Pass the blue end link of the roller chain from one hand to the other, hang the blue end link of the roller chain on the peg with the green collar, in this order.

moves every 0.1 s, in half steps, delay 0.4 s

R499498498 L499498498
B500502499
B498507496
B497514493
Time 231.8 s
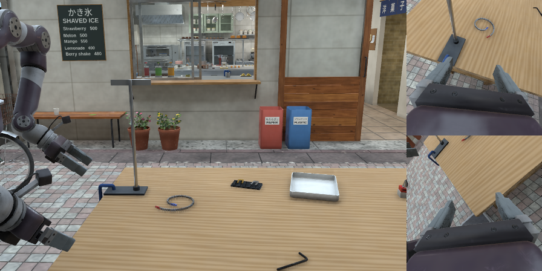C513 R421591433523567570583525449094e407484391 L407592540576564511513501401094e365491559

B495522489
B494529485
B492535482
B491542479
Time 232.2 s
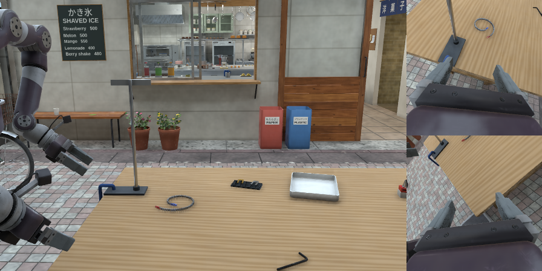C513 R421591433524567570582525449094e407483392 L408591541576564510512501401094e366491560

B490547476
B490552474
R499500502 B489556472
B488561469
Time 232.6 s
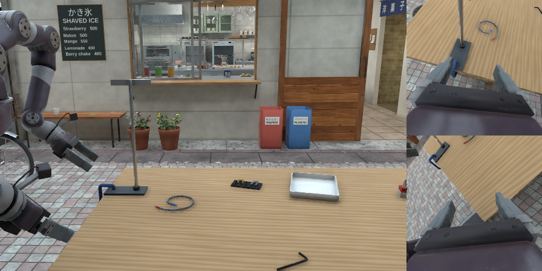C513 R418591443527567569580525445094e402484401 L410592551576564506508501400094e369491571

B487564468
B487565467
B487566466
B487568466
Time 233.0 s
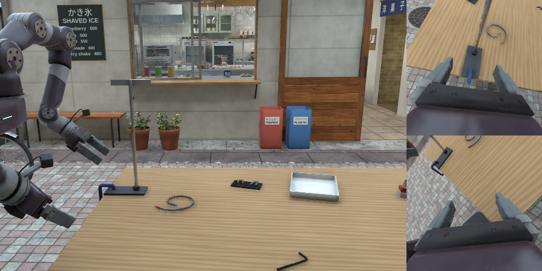C513 R415591458532567567575525439094e395484419 L414591566577564501500501400094e375490591

B487568466
B487566466
B487564467
B487562469
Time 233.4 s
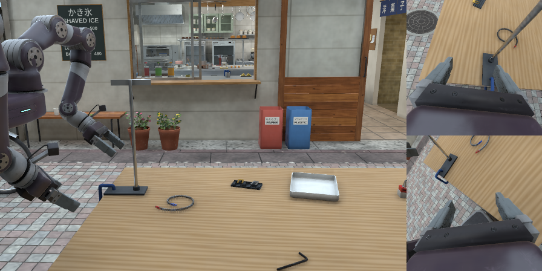C513 R411591483539567563568525431094e388484442 L423592590576564492489501401094e386490616

B488559470
B489555472
B490551475
B491544478
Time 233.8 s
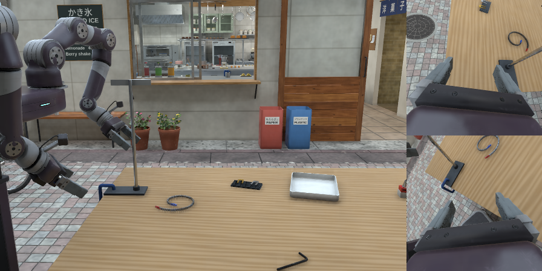C513 R411591505546567558561525424094e384484467 L434592610575564484479501402094e399490640

B492538480
B493532483
B494526487
B496519491
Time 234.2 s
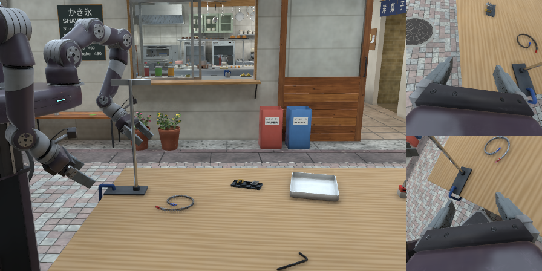C513 R412591521550567555555525420094e382484488 L443592624574564479472501404094e413490659

B497512494
hold
hold
hold
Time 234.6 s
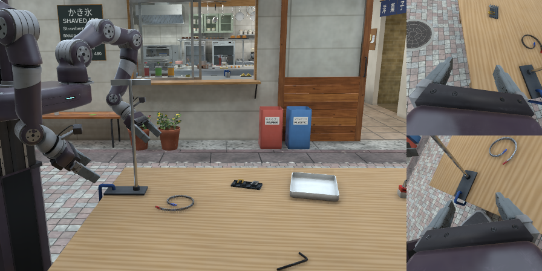C513 R414591532553567552550525417094e382484500 L450592634572564475466501406094e421490669

R513500500498498501460
R530500503493496502460
R549502502486498504460
R565504500483502509480
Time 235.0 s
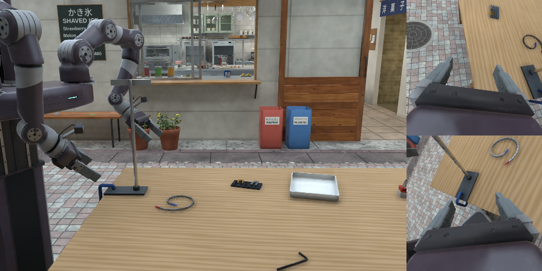C513 R414591533553567552550525417094e382484503 L451592635572564474466501406094e423491672

R578506496480510517500
R586508490477522522500
R585510488476534524500
R579510488479542523500
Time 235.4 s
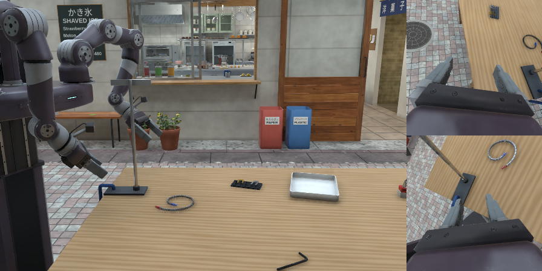C513 R422592534550572547550520416042e385482507 L451592635572564474466501406094e423490672

R575510487482548520500
R571514486482552518500
R569518487485554514500
R570520489487554509500
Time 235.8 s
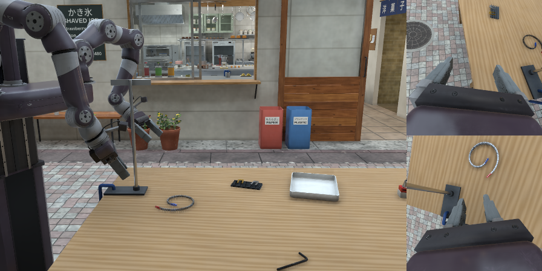C513 R441594532544586525530512405042e393479519 L451592635572564474466501406094e423490672

R573526492490554505500
R575532495493550502500
R571542500495538496500
R561548506496526493500
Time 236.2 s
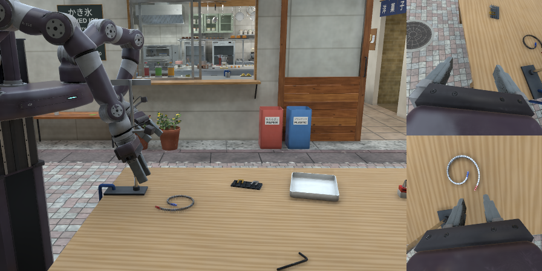C513 R458598531538593499491503400042e400483529 L451592635572564474466501406094e423490672

R545546509498514493500
R531540509500504494500
R519530508e509540505 Le502500501
R507520504
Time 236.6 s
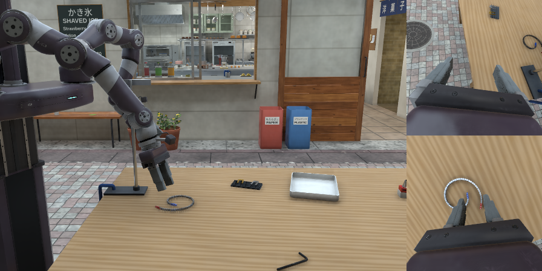C513 R472604531534593485461499408042e405501535 L451592635572564474466501406094e423490672

R502508501
hold
hold
R496500499
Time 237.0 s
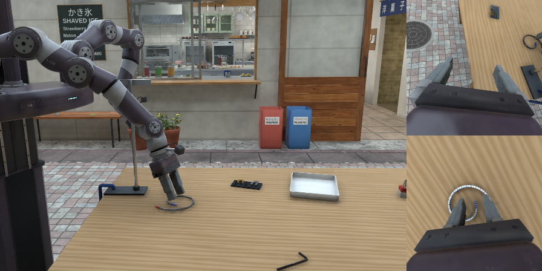C513 R481614533536592482455500411042e408515537 L451592635572564474466501406094e423491672

R496500499501500498482
R497502497
R499506496
R499508496500502500500
R497508495
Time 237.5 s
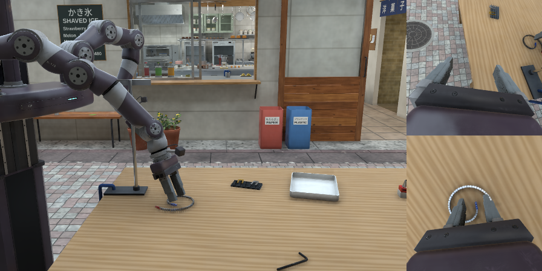C513 R481614534536591482455500411042e408516537 L451592635572564474466501406094e423491672

R497506497
R497506497
R499506498
R499508498
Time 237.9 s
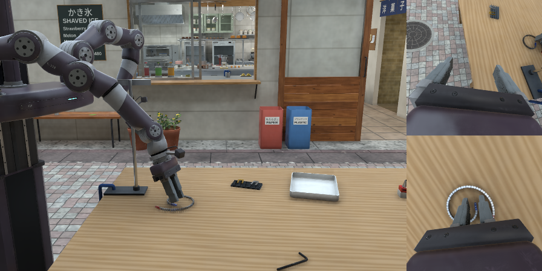C513 R481616533536591482455500411024e408518537 L451592635572564474466501406094e423491672

R496508499
R496506499
R498506499
R498508499
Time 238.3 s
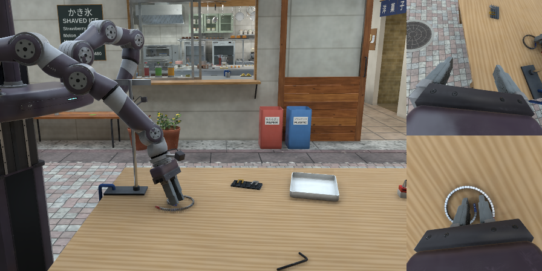C513 R481618532536591482455500411024e408520537 L451592635572564474466501406094e423491672

R498506499
R498498499
hold
hold
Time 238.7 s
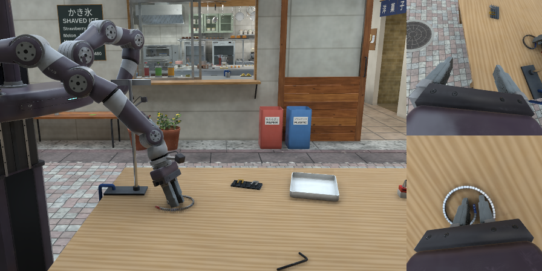C513 R481620532536591482454500411024e408522537 L451592635572564474466501406094e423491672

hold
hold
hold
R498498499500502500492
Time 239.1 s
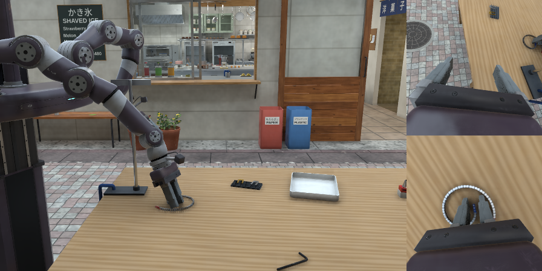C513 R481620532536591482455500411023e408522537 L451592635572564474466501406094e423491672

hold
R500498500
R500498500498502499484
hold
R496498501500500500500
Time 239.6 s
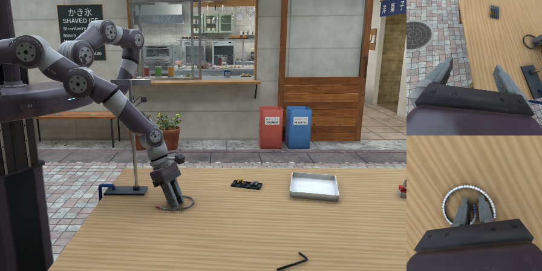C513 R481620533536591482454500411015e408523537 L451592635572564474466501406094e423491672

hold
R496498499
hold
hold
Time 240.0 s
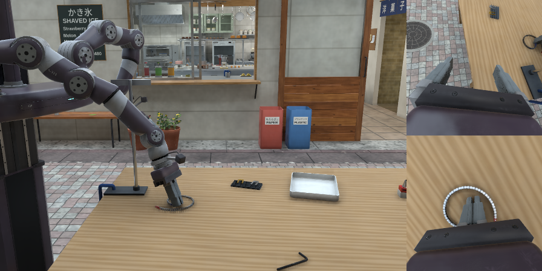C513 R481620533536591480453500412005e408523537 L451592635572564474466501406094e423491672

hold
hold
R496496499
hold
R496496499
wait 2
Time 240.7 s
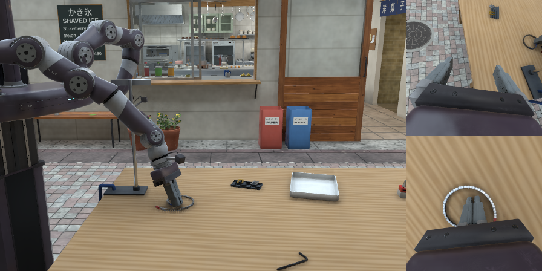C513 R481620533536591481453500412005e408523537 L451592635572564474466501406094e423491672

hold
R498484493 L499488498503504503460
R497466489 L502474494507506506460
R498444485 L506460487512512508460
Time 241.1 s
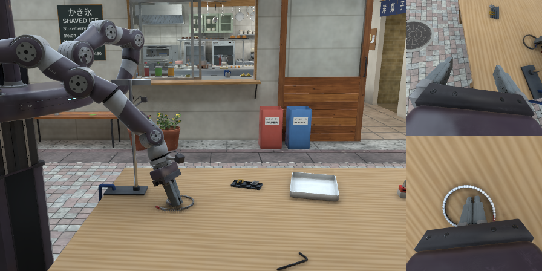C513 R481620533536591481453500412005e408522537 L451592635572564474466501406094e423491672

R499424481502502499500 L511448483517518511460
R504406487506504493500 L517440478525522516500
R509396497512506487500 L522438475531524515500
R513394506518508480500 L526436474533524514500
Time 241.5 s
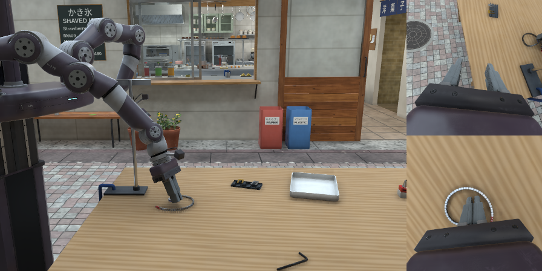C513 R481615531536591481453500412005e408518536 L452588634569568474462503407054e425486669

R517396513522510475500 L530434476531520513500
R520398523524510474500 L533434474530514513500e470408383
R523404530528508475500 L535434473528510512500
R526408533533506474500 L538434470524502511500
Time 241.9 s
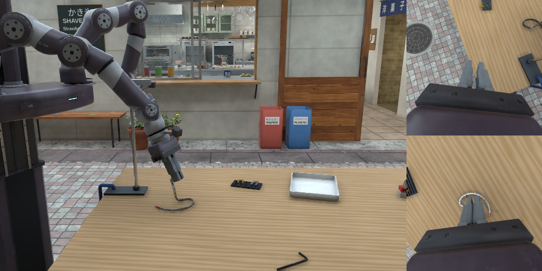C513 R483595530543589486451510413005e407500534 L457575630557580479447516417014e431464652

R528410538535506475500 L543434469518494510500
R529414542536504477500e512434495 L545436467510488509500
R528420546538500478500 L544436465502482509500
R531420549540498478500 L542436462493478510500
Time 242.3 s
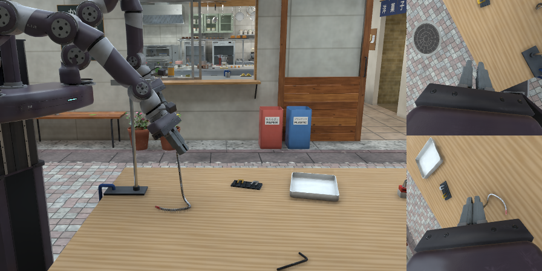C513 R487576534557582497450533420005e402483532 L464562625548587491437526427014e426443627

R533422549541496481500 L542440458488474511500
R539422553541492481500 L543444454480474511500
R542426554541490483500 L545444453476476512500
R546428557539486482500 L546444451471478512500
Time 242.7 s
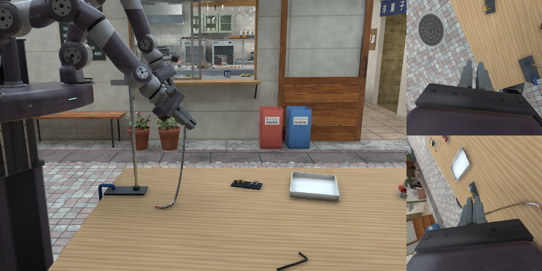C513 R494557543570569516455560434005e404468531 L474548617542591502442528423014e417434614

R546432562536484484500 L546446451469482512500
R547438560532482482500 L548446452468486509500
R544446557526482483500 L548446450469488507500
R536458548520484483500 L552450444472494504500
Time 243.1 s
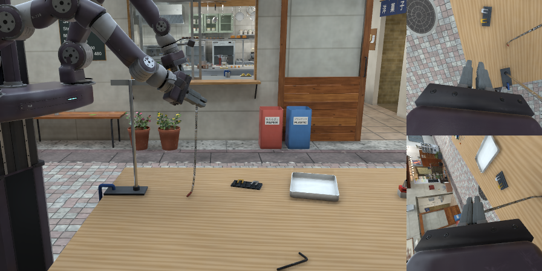C513 R502541554577552538467582454005e405467530 L484535608534594496457512411014e415432610

R528468538515488486500 L554454443475500501500
R517478526510492488500 L551462446483504495500
R510486515505496491500 L548476450491508489500
R502490507 L535496458497508491500
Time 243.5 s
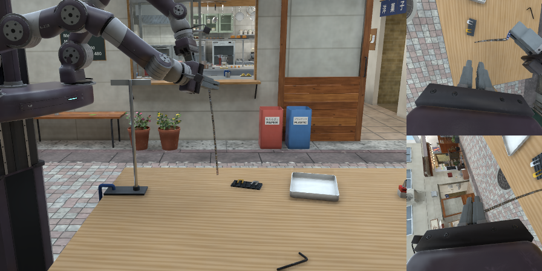C513 R514527569575530559483595472005e410475531 L497521595527593476468485406014e419433610

L522512469499508496500
L510520482500504500500
L502518492499502502500
L499508498
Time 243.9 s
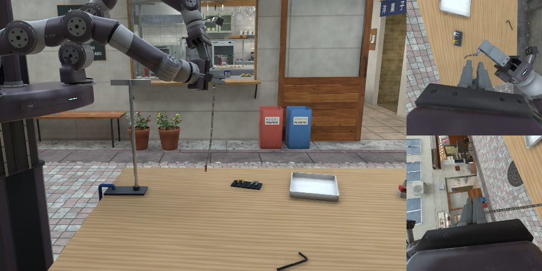C513 R518524574573522564491597477005e413482532 L508515583529589465463476410014e425437608

hold
hold
hold
hold
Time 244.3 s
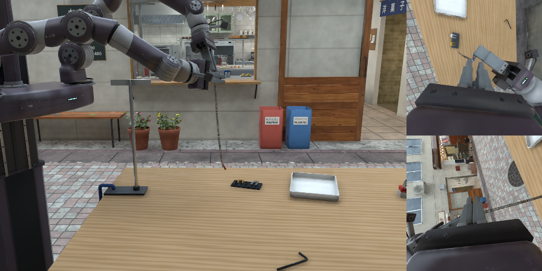C513 R518524575573522564492597477005e413482533 L510519579527589464461476411014e430441606

L496498499
L494496500
hold
hold
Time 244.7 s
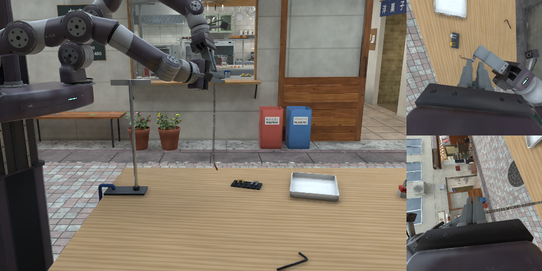C513 R518524575573522564492597477005e413482533 L510519579527589464461476411014e430441606

hold
hold
hold
hold
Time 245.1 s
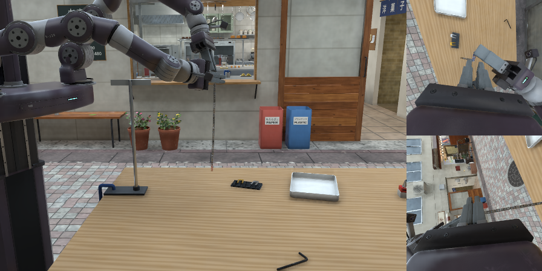C513 R518524575573522564492597477005e413482533 L510518579527589464461476411014e430440606

hold
hold
hold
hold
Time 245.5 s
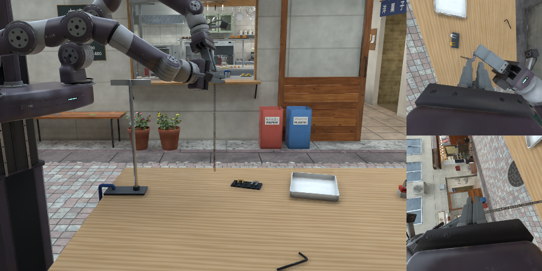C513 R518524575573522564492597477005e413482533 L510518579527589464461476411014e430440606

hold
hold
hold
L497500497
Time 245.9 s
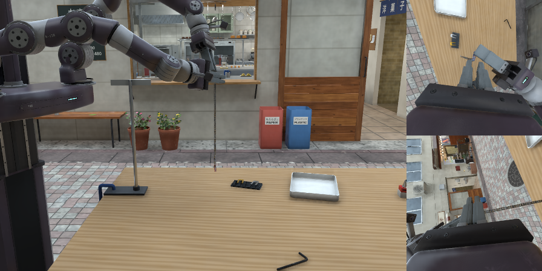C513 R518524575573522564492597477005e413482533 L510518579527589464461476411014e430440606

L497504497
L497506495
L499508496
L499508496
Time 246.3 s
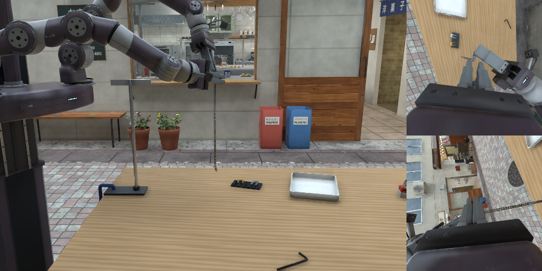C513 R518524575573522564492597477005e413482533 L510518579527589464461476411014e430440606

L497508497500502500500
L497506497
L499506496
L499508496
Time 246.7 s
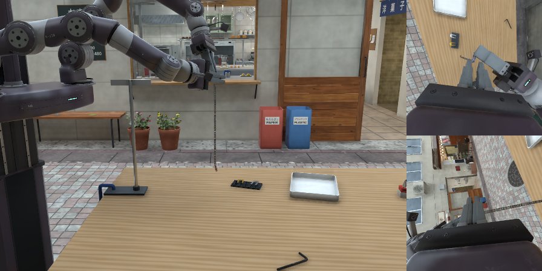C513 R518524575573522564492597477005e413482533 L510520579527589464461476411014e431441606

L497508497
L495508496
L495508496
L495508496
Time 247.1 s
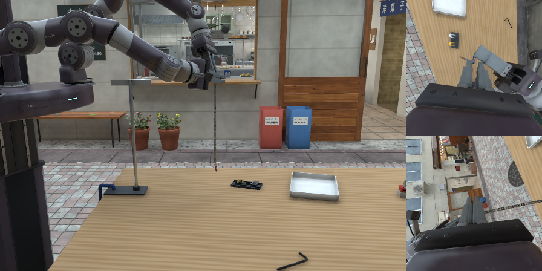C513 R518524575573522564492597477005e413482533 L511523578527589464460476412014e432442606

L495508496
L495506496
hold
hold
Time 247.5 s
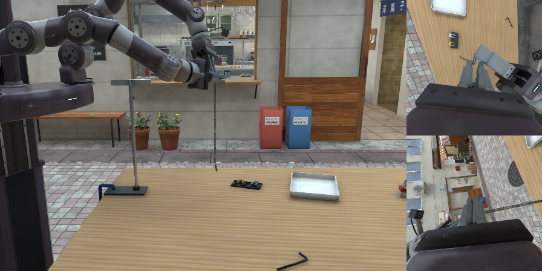C513 R518524575573522564492597477005e413482533 L511525577527589464460476412014e433443605

L496498499
hold
hold
L498498499500500500486
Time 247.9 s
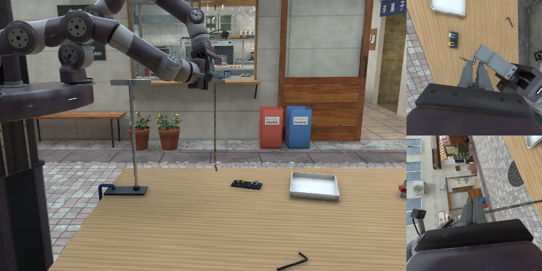C513 R518524575573522564492597477005e413482533 L511526577527589464460476412014e433443605

hold
L496498499
hold
hold
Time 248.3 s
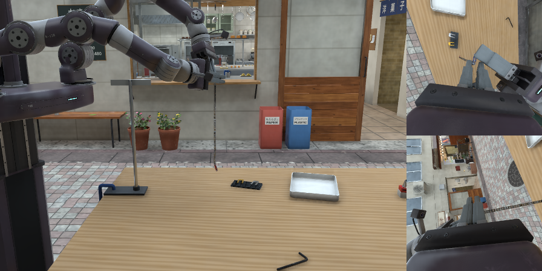C513 R518524575573522564492597477005e413482533 L511526577527589464460476412013e433443605

hold
hold
hold
hold
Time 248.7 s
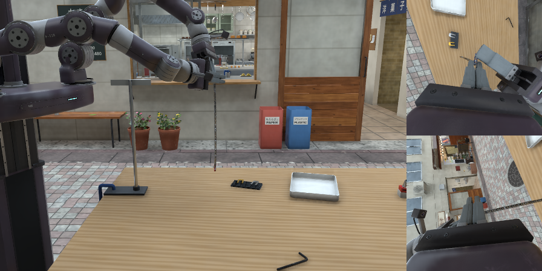C513 R518524574573522564492597477005e413482533 L511527577527589464460476411006e433443605

hold
hold
hold
hold
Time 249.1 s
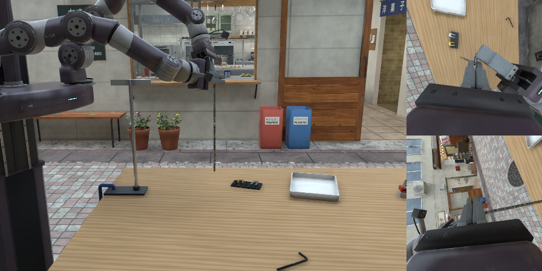C513 R518524574573522564492597477005e413482533 L511527577527589464460476411006e433443605

hold
hold
R496498501500498500525
hold
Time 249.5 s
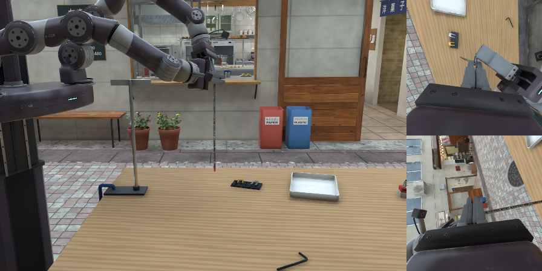C513 R518524574573522564492597477005e413482533 L511527577527589464460476411006e433443605

hold
hold
hold
hold
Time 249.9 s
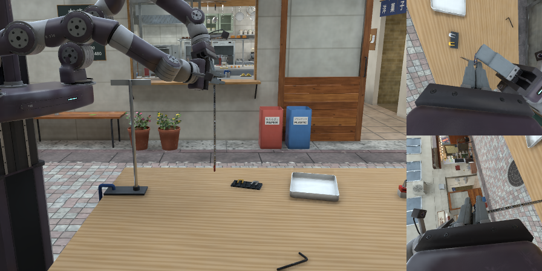C513 R518524575573522565492597477028e413482532 L511527577527589464460476411006e433443605

hold
R494496492
R491492483
R484490468
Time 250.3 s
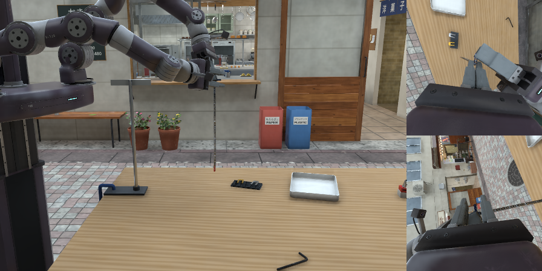C513 R518524575573522565492597477030e413483533 L511527577527589464460476412006e433443605

R476488455
R466486444501500498500 L495494503502500499500
R459488436 L497490510506500493500
R456490439 L494486519512502489500
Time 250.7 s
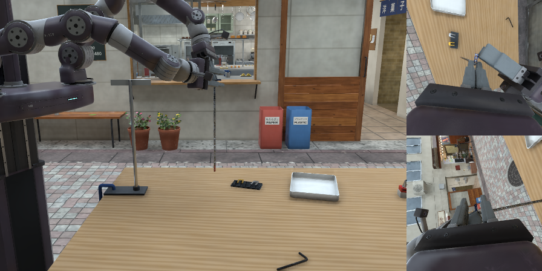C513 R517523572573522565492597477030e412481532 L511527577527589464460476412006e433443605

R454492443 L491482529517504484500
R460494453 L482482539525506478500
R465494463 L472486544535512475500
R473496473500500500500 L465492542537516473500
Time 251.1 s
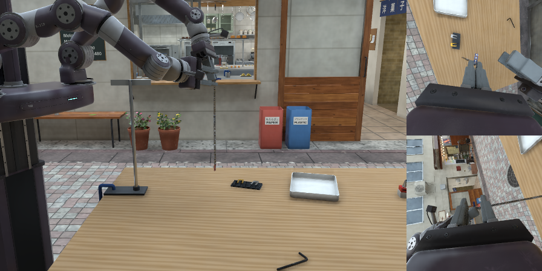C513 R511521561573521565492597477030e409474525 L511526578528589465460478411006e432443605

R480498484 L462496537535520473500
R488498490 L461500532533526474500
L462502528529528473500
L460502524524532474500
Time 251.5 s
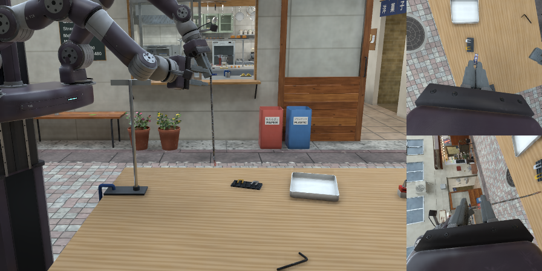C513 R503520550573521565492597477030e405468519 L507523587543589482451506413006e424437606

L457504519520534475500
L455506518514536473500
L452508513505540475500
L448510507496540478500
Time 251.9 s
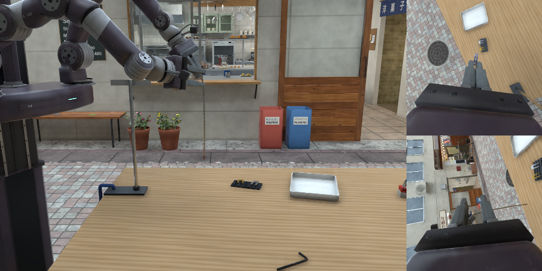C513 R501520548573521565492597477030e404466518 L500523594556582492442533426006e414432606

L443512504487540480500
Re500500500 L442512499477538485500e513516539
Re500498500 L443512496470534489500e524526547
Re502498501 L445510494462530493500e538532555
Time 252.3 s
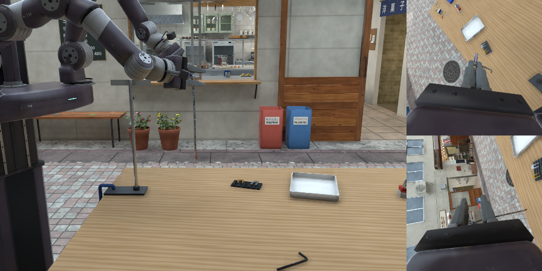C513 R501520548573521565492597477030e404466518 L491525597569571483433553448006e408429610

L449506495459528498500
L454506495456524500500
L458506494454522501500
L460504494454522501500
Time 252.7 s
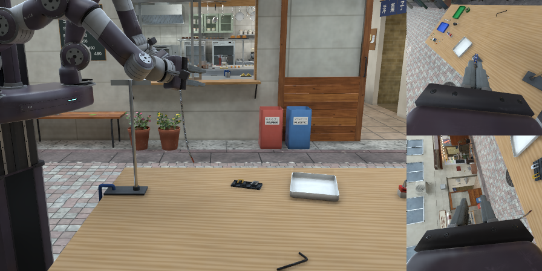C513 R501520548573521565492597477030e405466518 L477528598568555451426555460006e410432618

L460502494454522501500
L460502494456522501500
L460502494458522502500
L459502492458524502500
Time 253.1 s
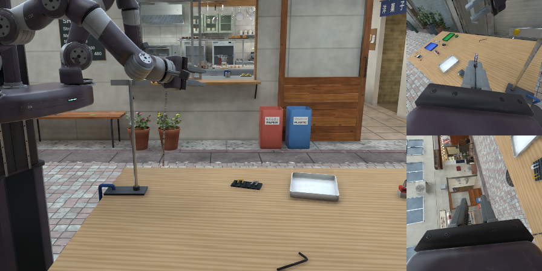C513 R501520548573521565492597477030e405466518 L467530596556534424419541458006e420441632

L457502489458526500500
L458502488460528501500
L456502487462532501500
L453502482463532504500
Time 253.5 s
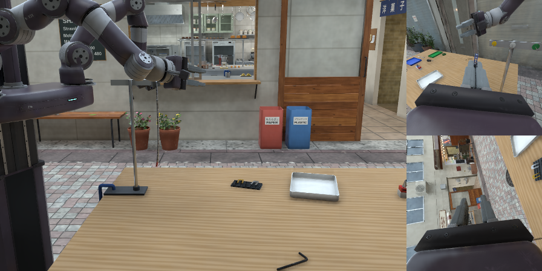C513 R501520548573521565492597477030e405466518 L459530595543510410412528461006e430456645

L450504477467532507500
L451506469474528511500
R496498499 L453506461482520518500
L460504459491516516500
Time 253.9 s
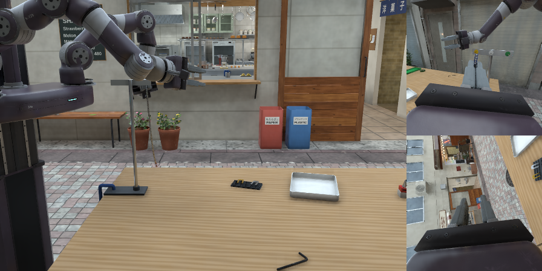C513 R501520548573521565492597477030e405466518 L449531592519479404404515477006e439473650

L470502462497516510500
L479500471499514502500
L487500481500510500500
L493498489
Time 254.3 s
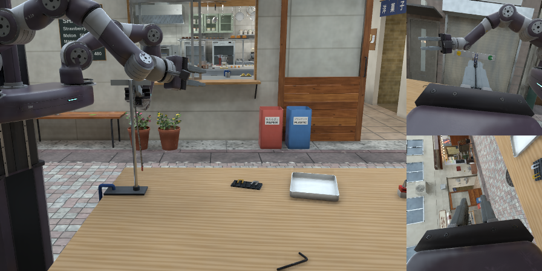C513 R501520548573521565492597477030e405466518 L439533585505463407400502494006e446486646

L495498496
hold
hold
hold
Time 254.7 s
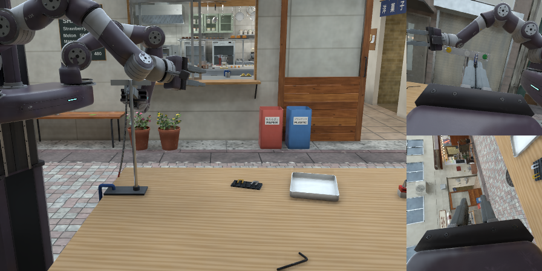C513 R501520548573521565492597477030e405466518 L436533579497462408400500503006e450489639

hold
hold
hold
hold
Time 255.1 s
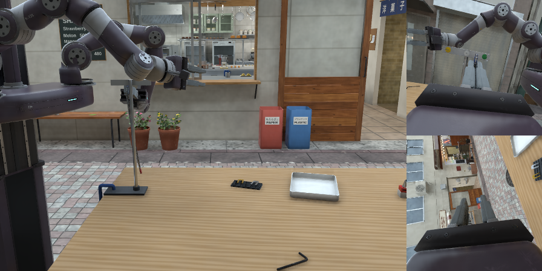C513 R501520548573521565492597477030e405466518 L436533579498462407400500503006e450489639

hold
L496498499
hold
hold
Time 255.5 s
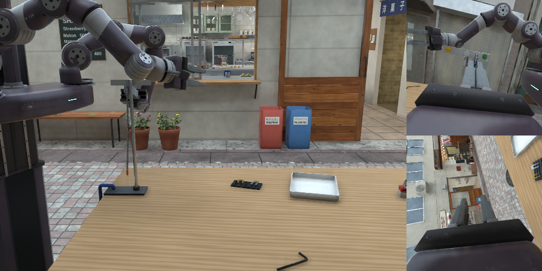C513 R501520548573521565492597477030e405466518 L436533579498462407400500503006e450489639

hold
hold
hold
hold
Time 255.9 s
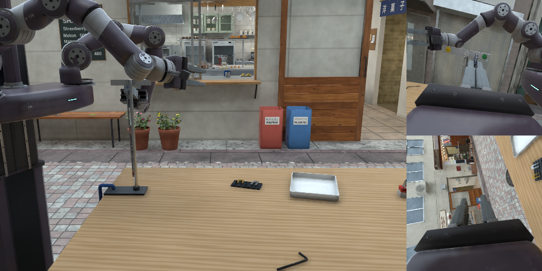C513 R501520548573521565492597477030e405466518 L436533579498462407400500503006e450489639

hold
hold
hold
hold
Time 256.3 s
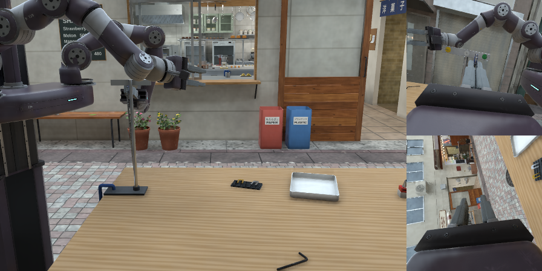C513 R501520548573521565492597477030e405466518 L436533579498462407400500503006e450489639

hold
hold
hold
hold
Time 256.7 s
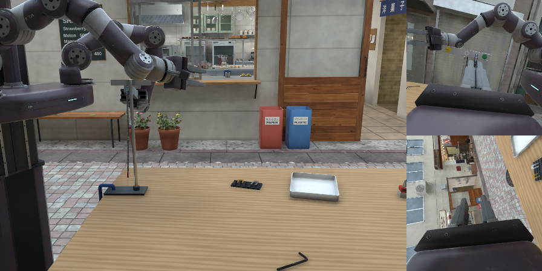C513 R501520548573521565492597477030e405466518 L436533579498462407400500503006e450489639

hold
hold
hold
hold
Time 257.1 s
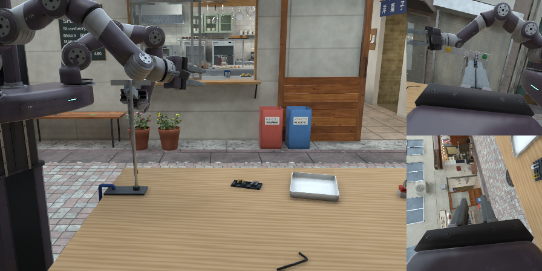C513 R501520548573521565492597477030e405466518 L436533579498462407400500503006e450489639

hold
hold
hold
hold
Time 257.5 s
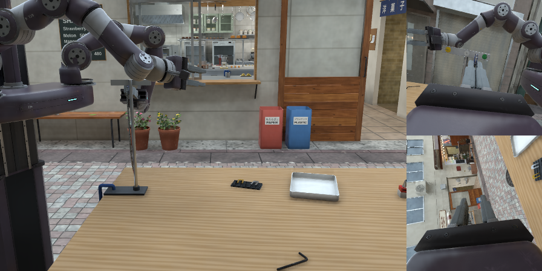C513 R501520548573521565492597477030e405466518 L436533579498462407400500503006e450489639

hold
hold
hold
hold
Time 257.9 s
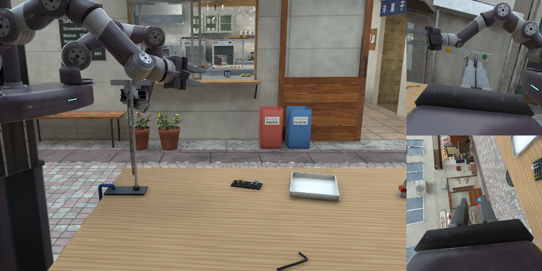C513 R501520548573521565492597477030e405466518 L436533579498462407400500503006e450489639

hold
hold
hold
hold
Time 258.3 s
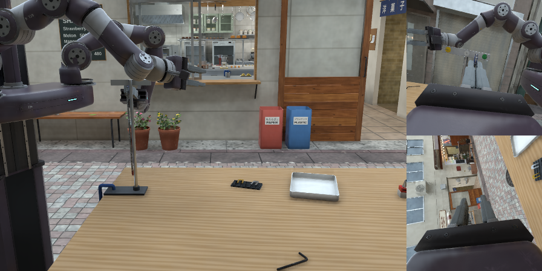C513 R501520548573521565492597477030e405466518 L436533579498462407400500503006e450489639

hold
hold
hold
L490496497
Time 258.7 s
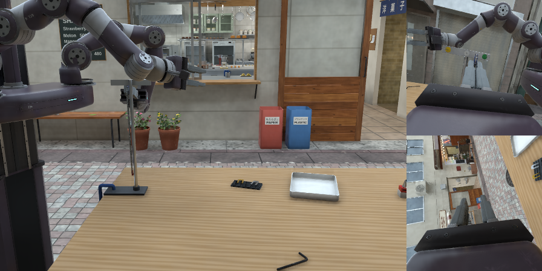C513 R501520548573521565492597477030e405466518 L436533579498462407400500503006e450489639

L483494495
L478494491
L474494490501502498500
L474494488
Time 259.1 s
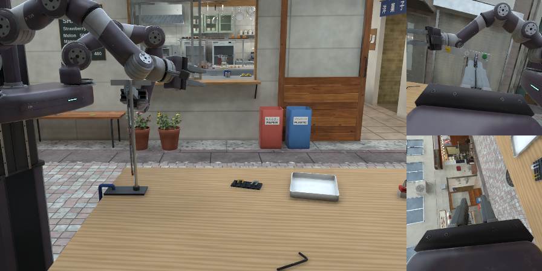C513 R501520548573521565492597477030e405466518 L435533579498462407400500503006e450489639

L478494489
L484496491
L490498493
hold
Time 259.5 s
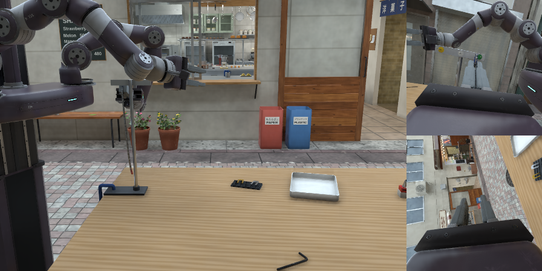C513 R501520548573521565492597477030e405466518 L431532577497462407400500503006e450489639

hold
hold
hold
hold
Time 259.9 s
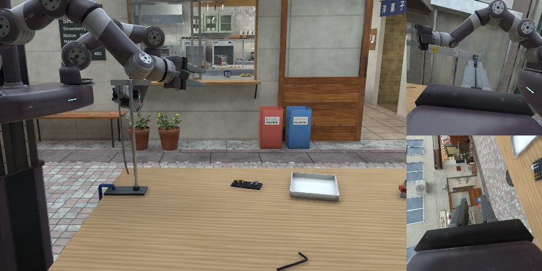C513 R501520548573521565492597477030e405466518 L429532575497462407400500503006e450489637

L497498497
L495498494
L496498493
L497498491
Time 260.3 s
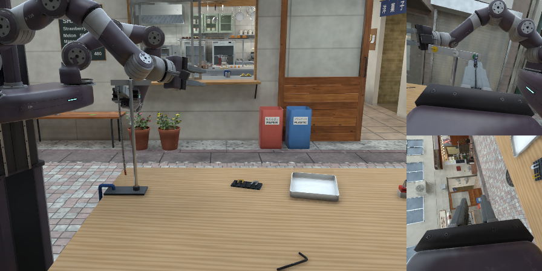C513 R501520548573521565492597477030e405466518 L429532575497462407400500503006e450489637

L495498490
L495498490
L497498491
L497498491
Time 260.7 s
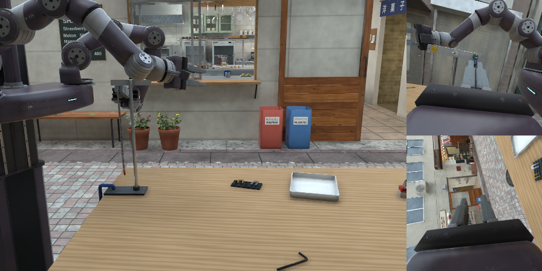C513 R501520548573521565492597477030e405466518 L429532574497462407400500504006e450489636

L496498501
hold
hold
hold
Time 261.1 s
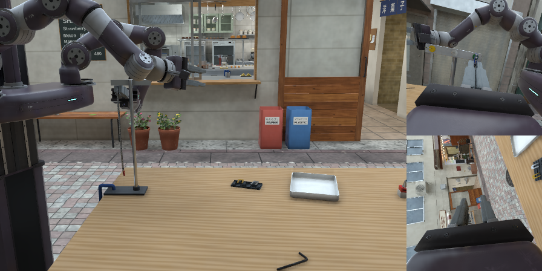C513 R501520548573521565492597477030e405466518 L428532573497462407400500503006e451489634

hold
hold
hold
hold
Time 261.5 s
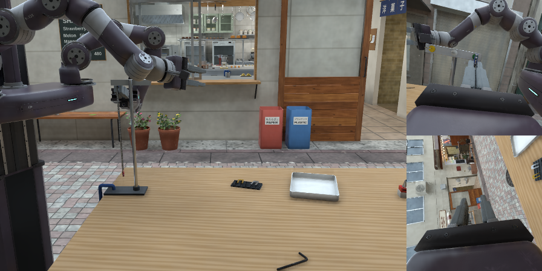C513 R501520548573521565492597477030e405466518 L428532573497462407400500503006e451489635

hold
hold
hold
hold
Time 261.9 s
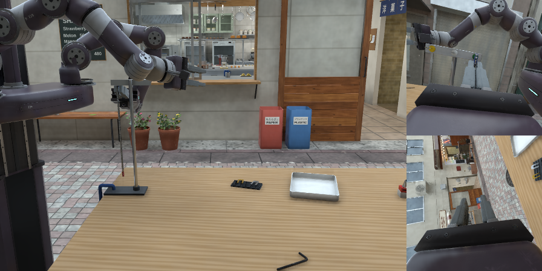C513 R501520548573521565492597477030e405466518 L428532573497462407400500503006e451489634

hold
hold
L499498498
L497500497
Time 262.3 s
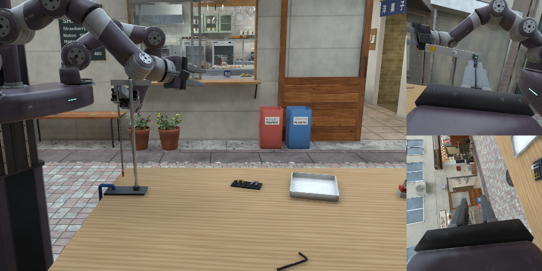C513 R501520548573521565492597477030e405466518 L428532573497462407400500503006e451489634

L495500494
L497498491
L497498489
L497498489
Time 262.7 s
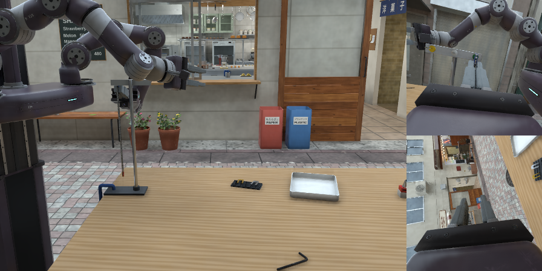C513 R501520548573521565492597477030e405466518 L428532573497462407400500504006e451489634

L497498491
L497498491
L497498491
L497498491502500501500
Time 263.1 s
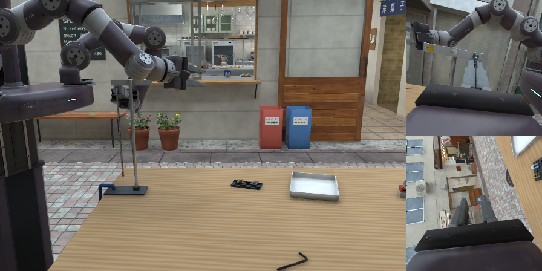C513 R501520548573521565492597477030e405466518 L428532571497462407400500504006e452490632

hold
hold
hold
hold
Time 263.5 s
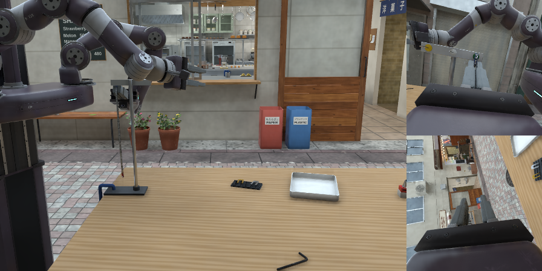C513 R501520548573521565492597477030e405466518 L428532569497462407400500504006e452490629

L496498499500500500524
hold
hold
hold
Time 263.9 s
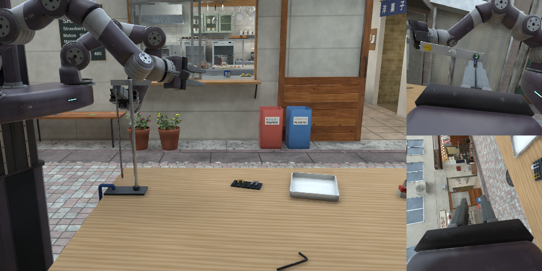C513 R501520548573521565492597477030e405466518 L428532569497463407400500504006e452489629

hold
hold
L497500503
L497500512
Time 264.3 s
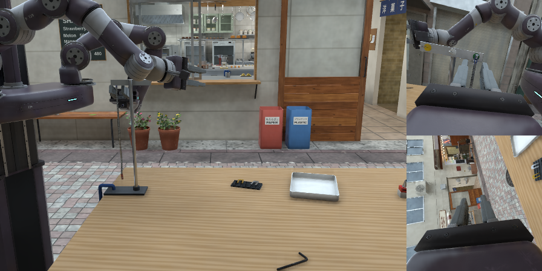C513 R501520548573521565492597477030e405466518 L428532569497463407400500504030e452489629

L498498522
L499498539
L499498552
L500498556498500499500
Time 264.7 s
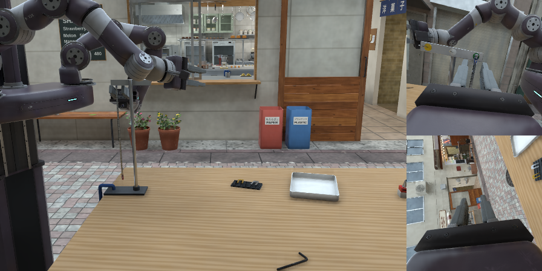C513 R501520548573521565492597477030e405466518 L428532569497463407400500504030e452490629

L499496554
L499498546
L498498535
L497498524
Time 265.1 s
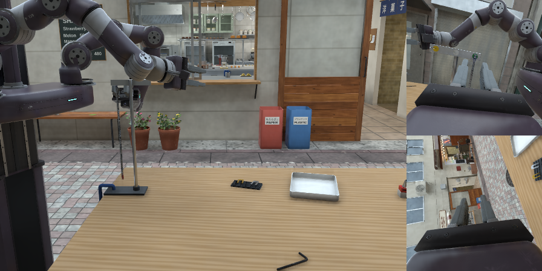C513 R501520548573521565492597477030e405466518 L429532579497463407400500503030e449489640

L498498514
hold
hold
L496498499
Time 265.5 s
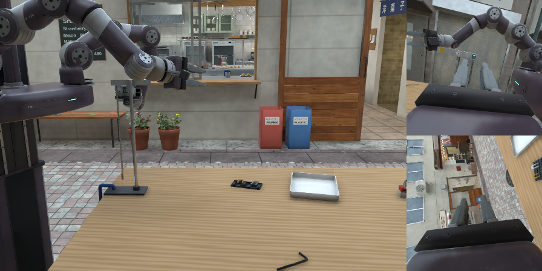C513 R501520548573521565492597477030e405466518 L429532589497463407400500503030e443487651

hold
hold
hold
hold
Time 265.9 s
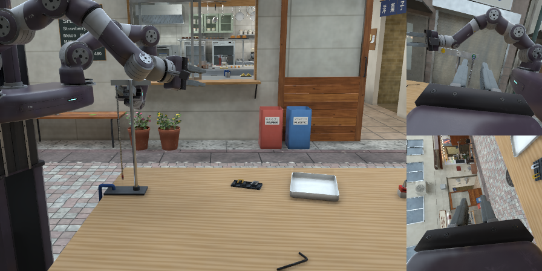C513 R501520548573521565492597477030e405466518 L429532590497463407400500503030e442487652

hold
hold
hold
hold
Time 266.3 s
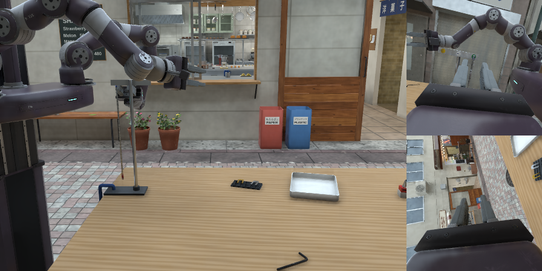C513 R501520548573521565492597477030e405466518 L429532590497463407400500503030e442487652

hold
hold
hold
hold
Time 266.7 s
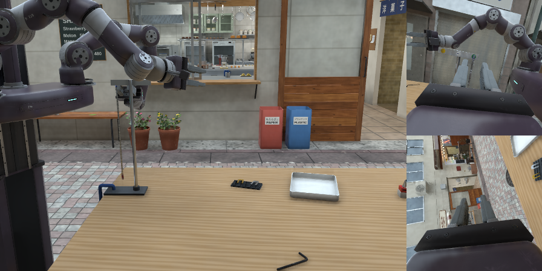C513 R501520548573521565492597477030e405466518 L429532590497463407400500503030e442487652

hold
hold
hold
hold
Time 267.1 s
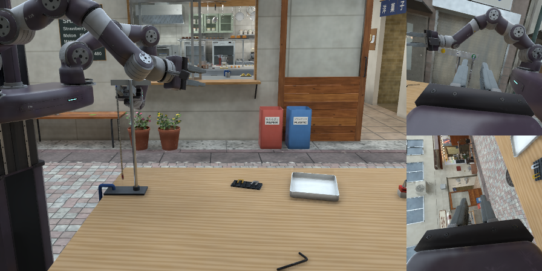C513 R501520548573521565492597477030e405466518 L429532590497463407400500503030e442487652

done
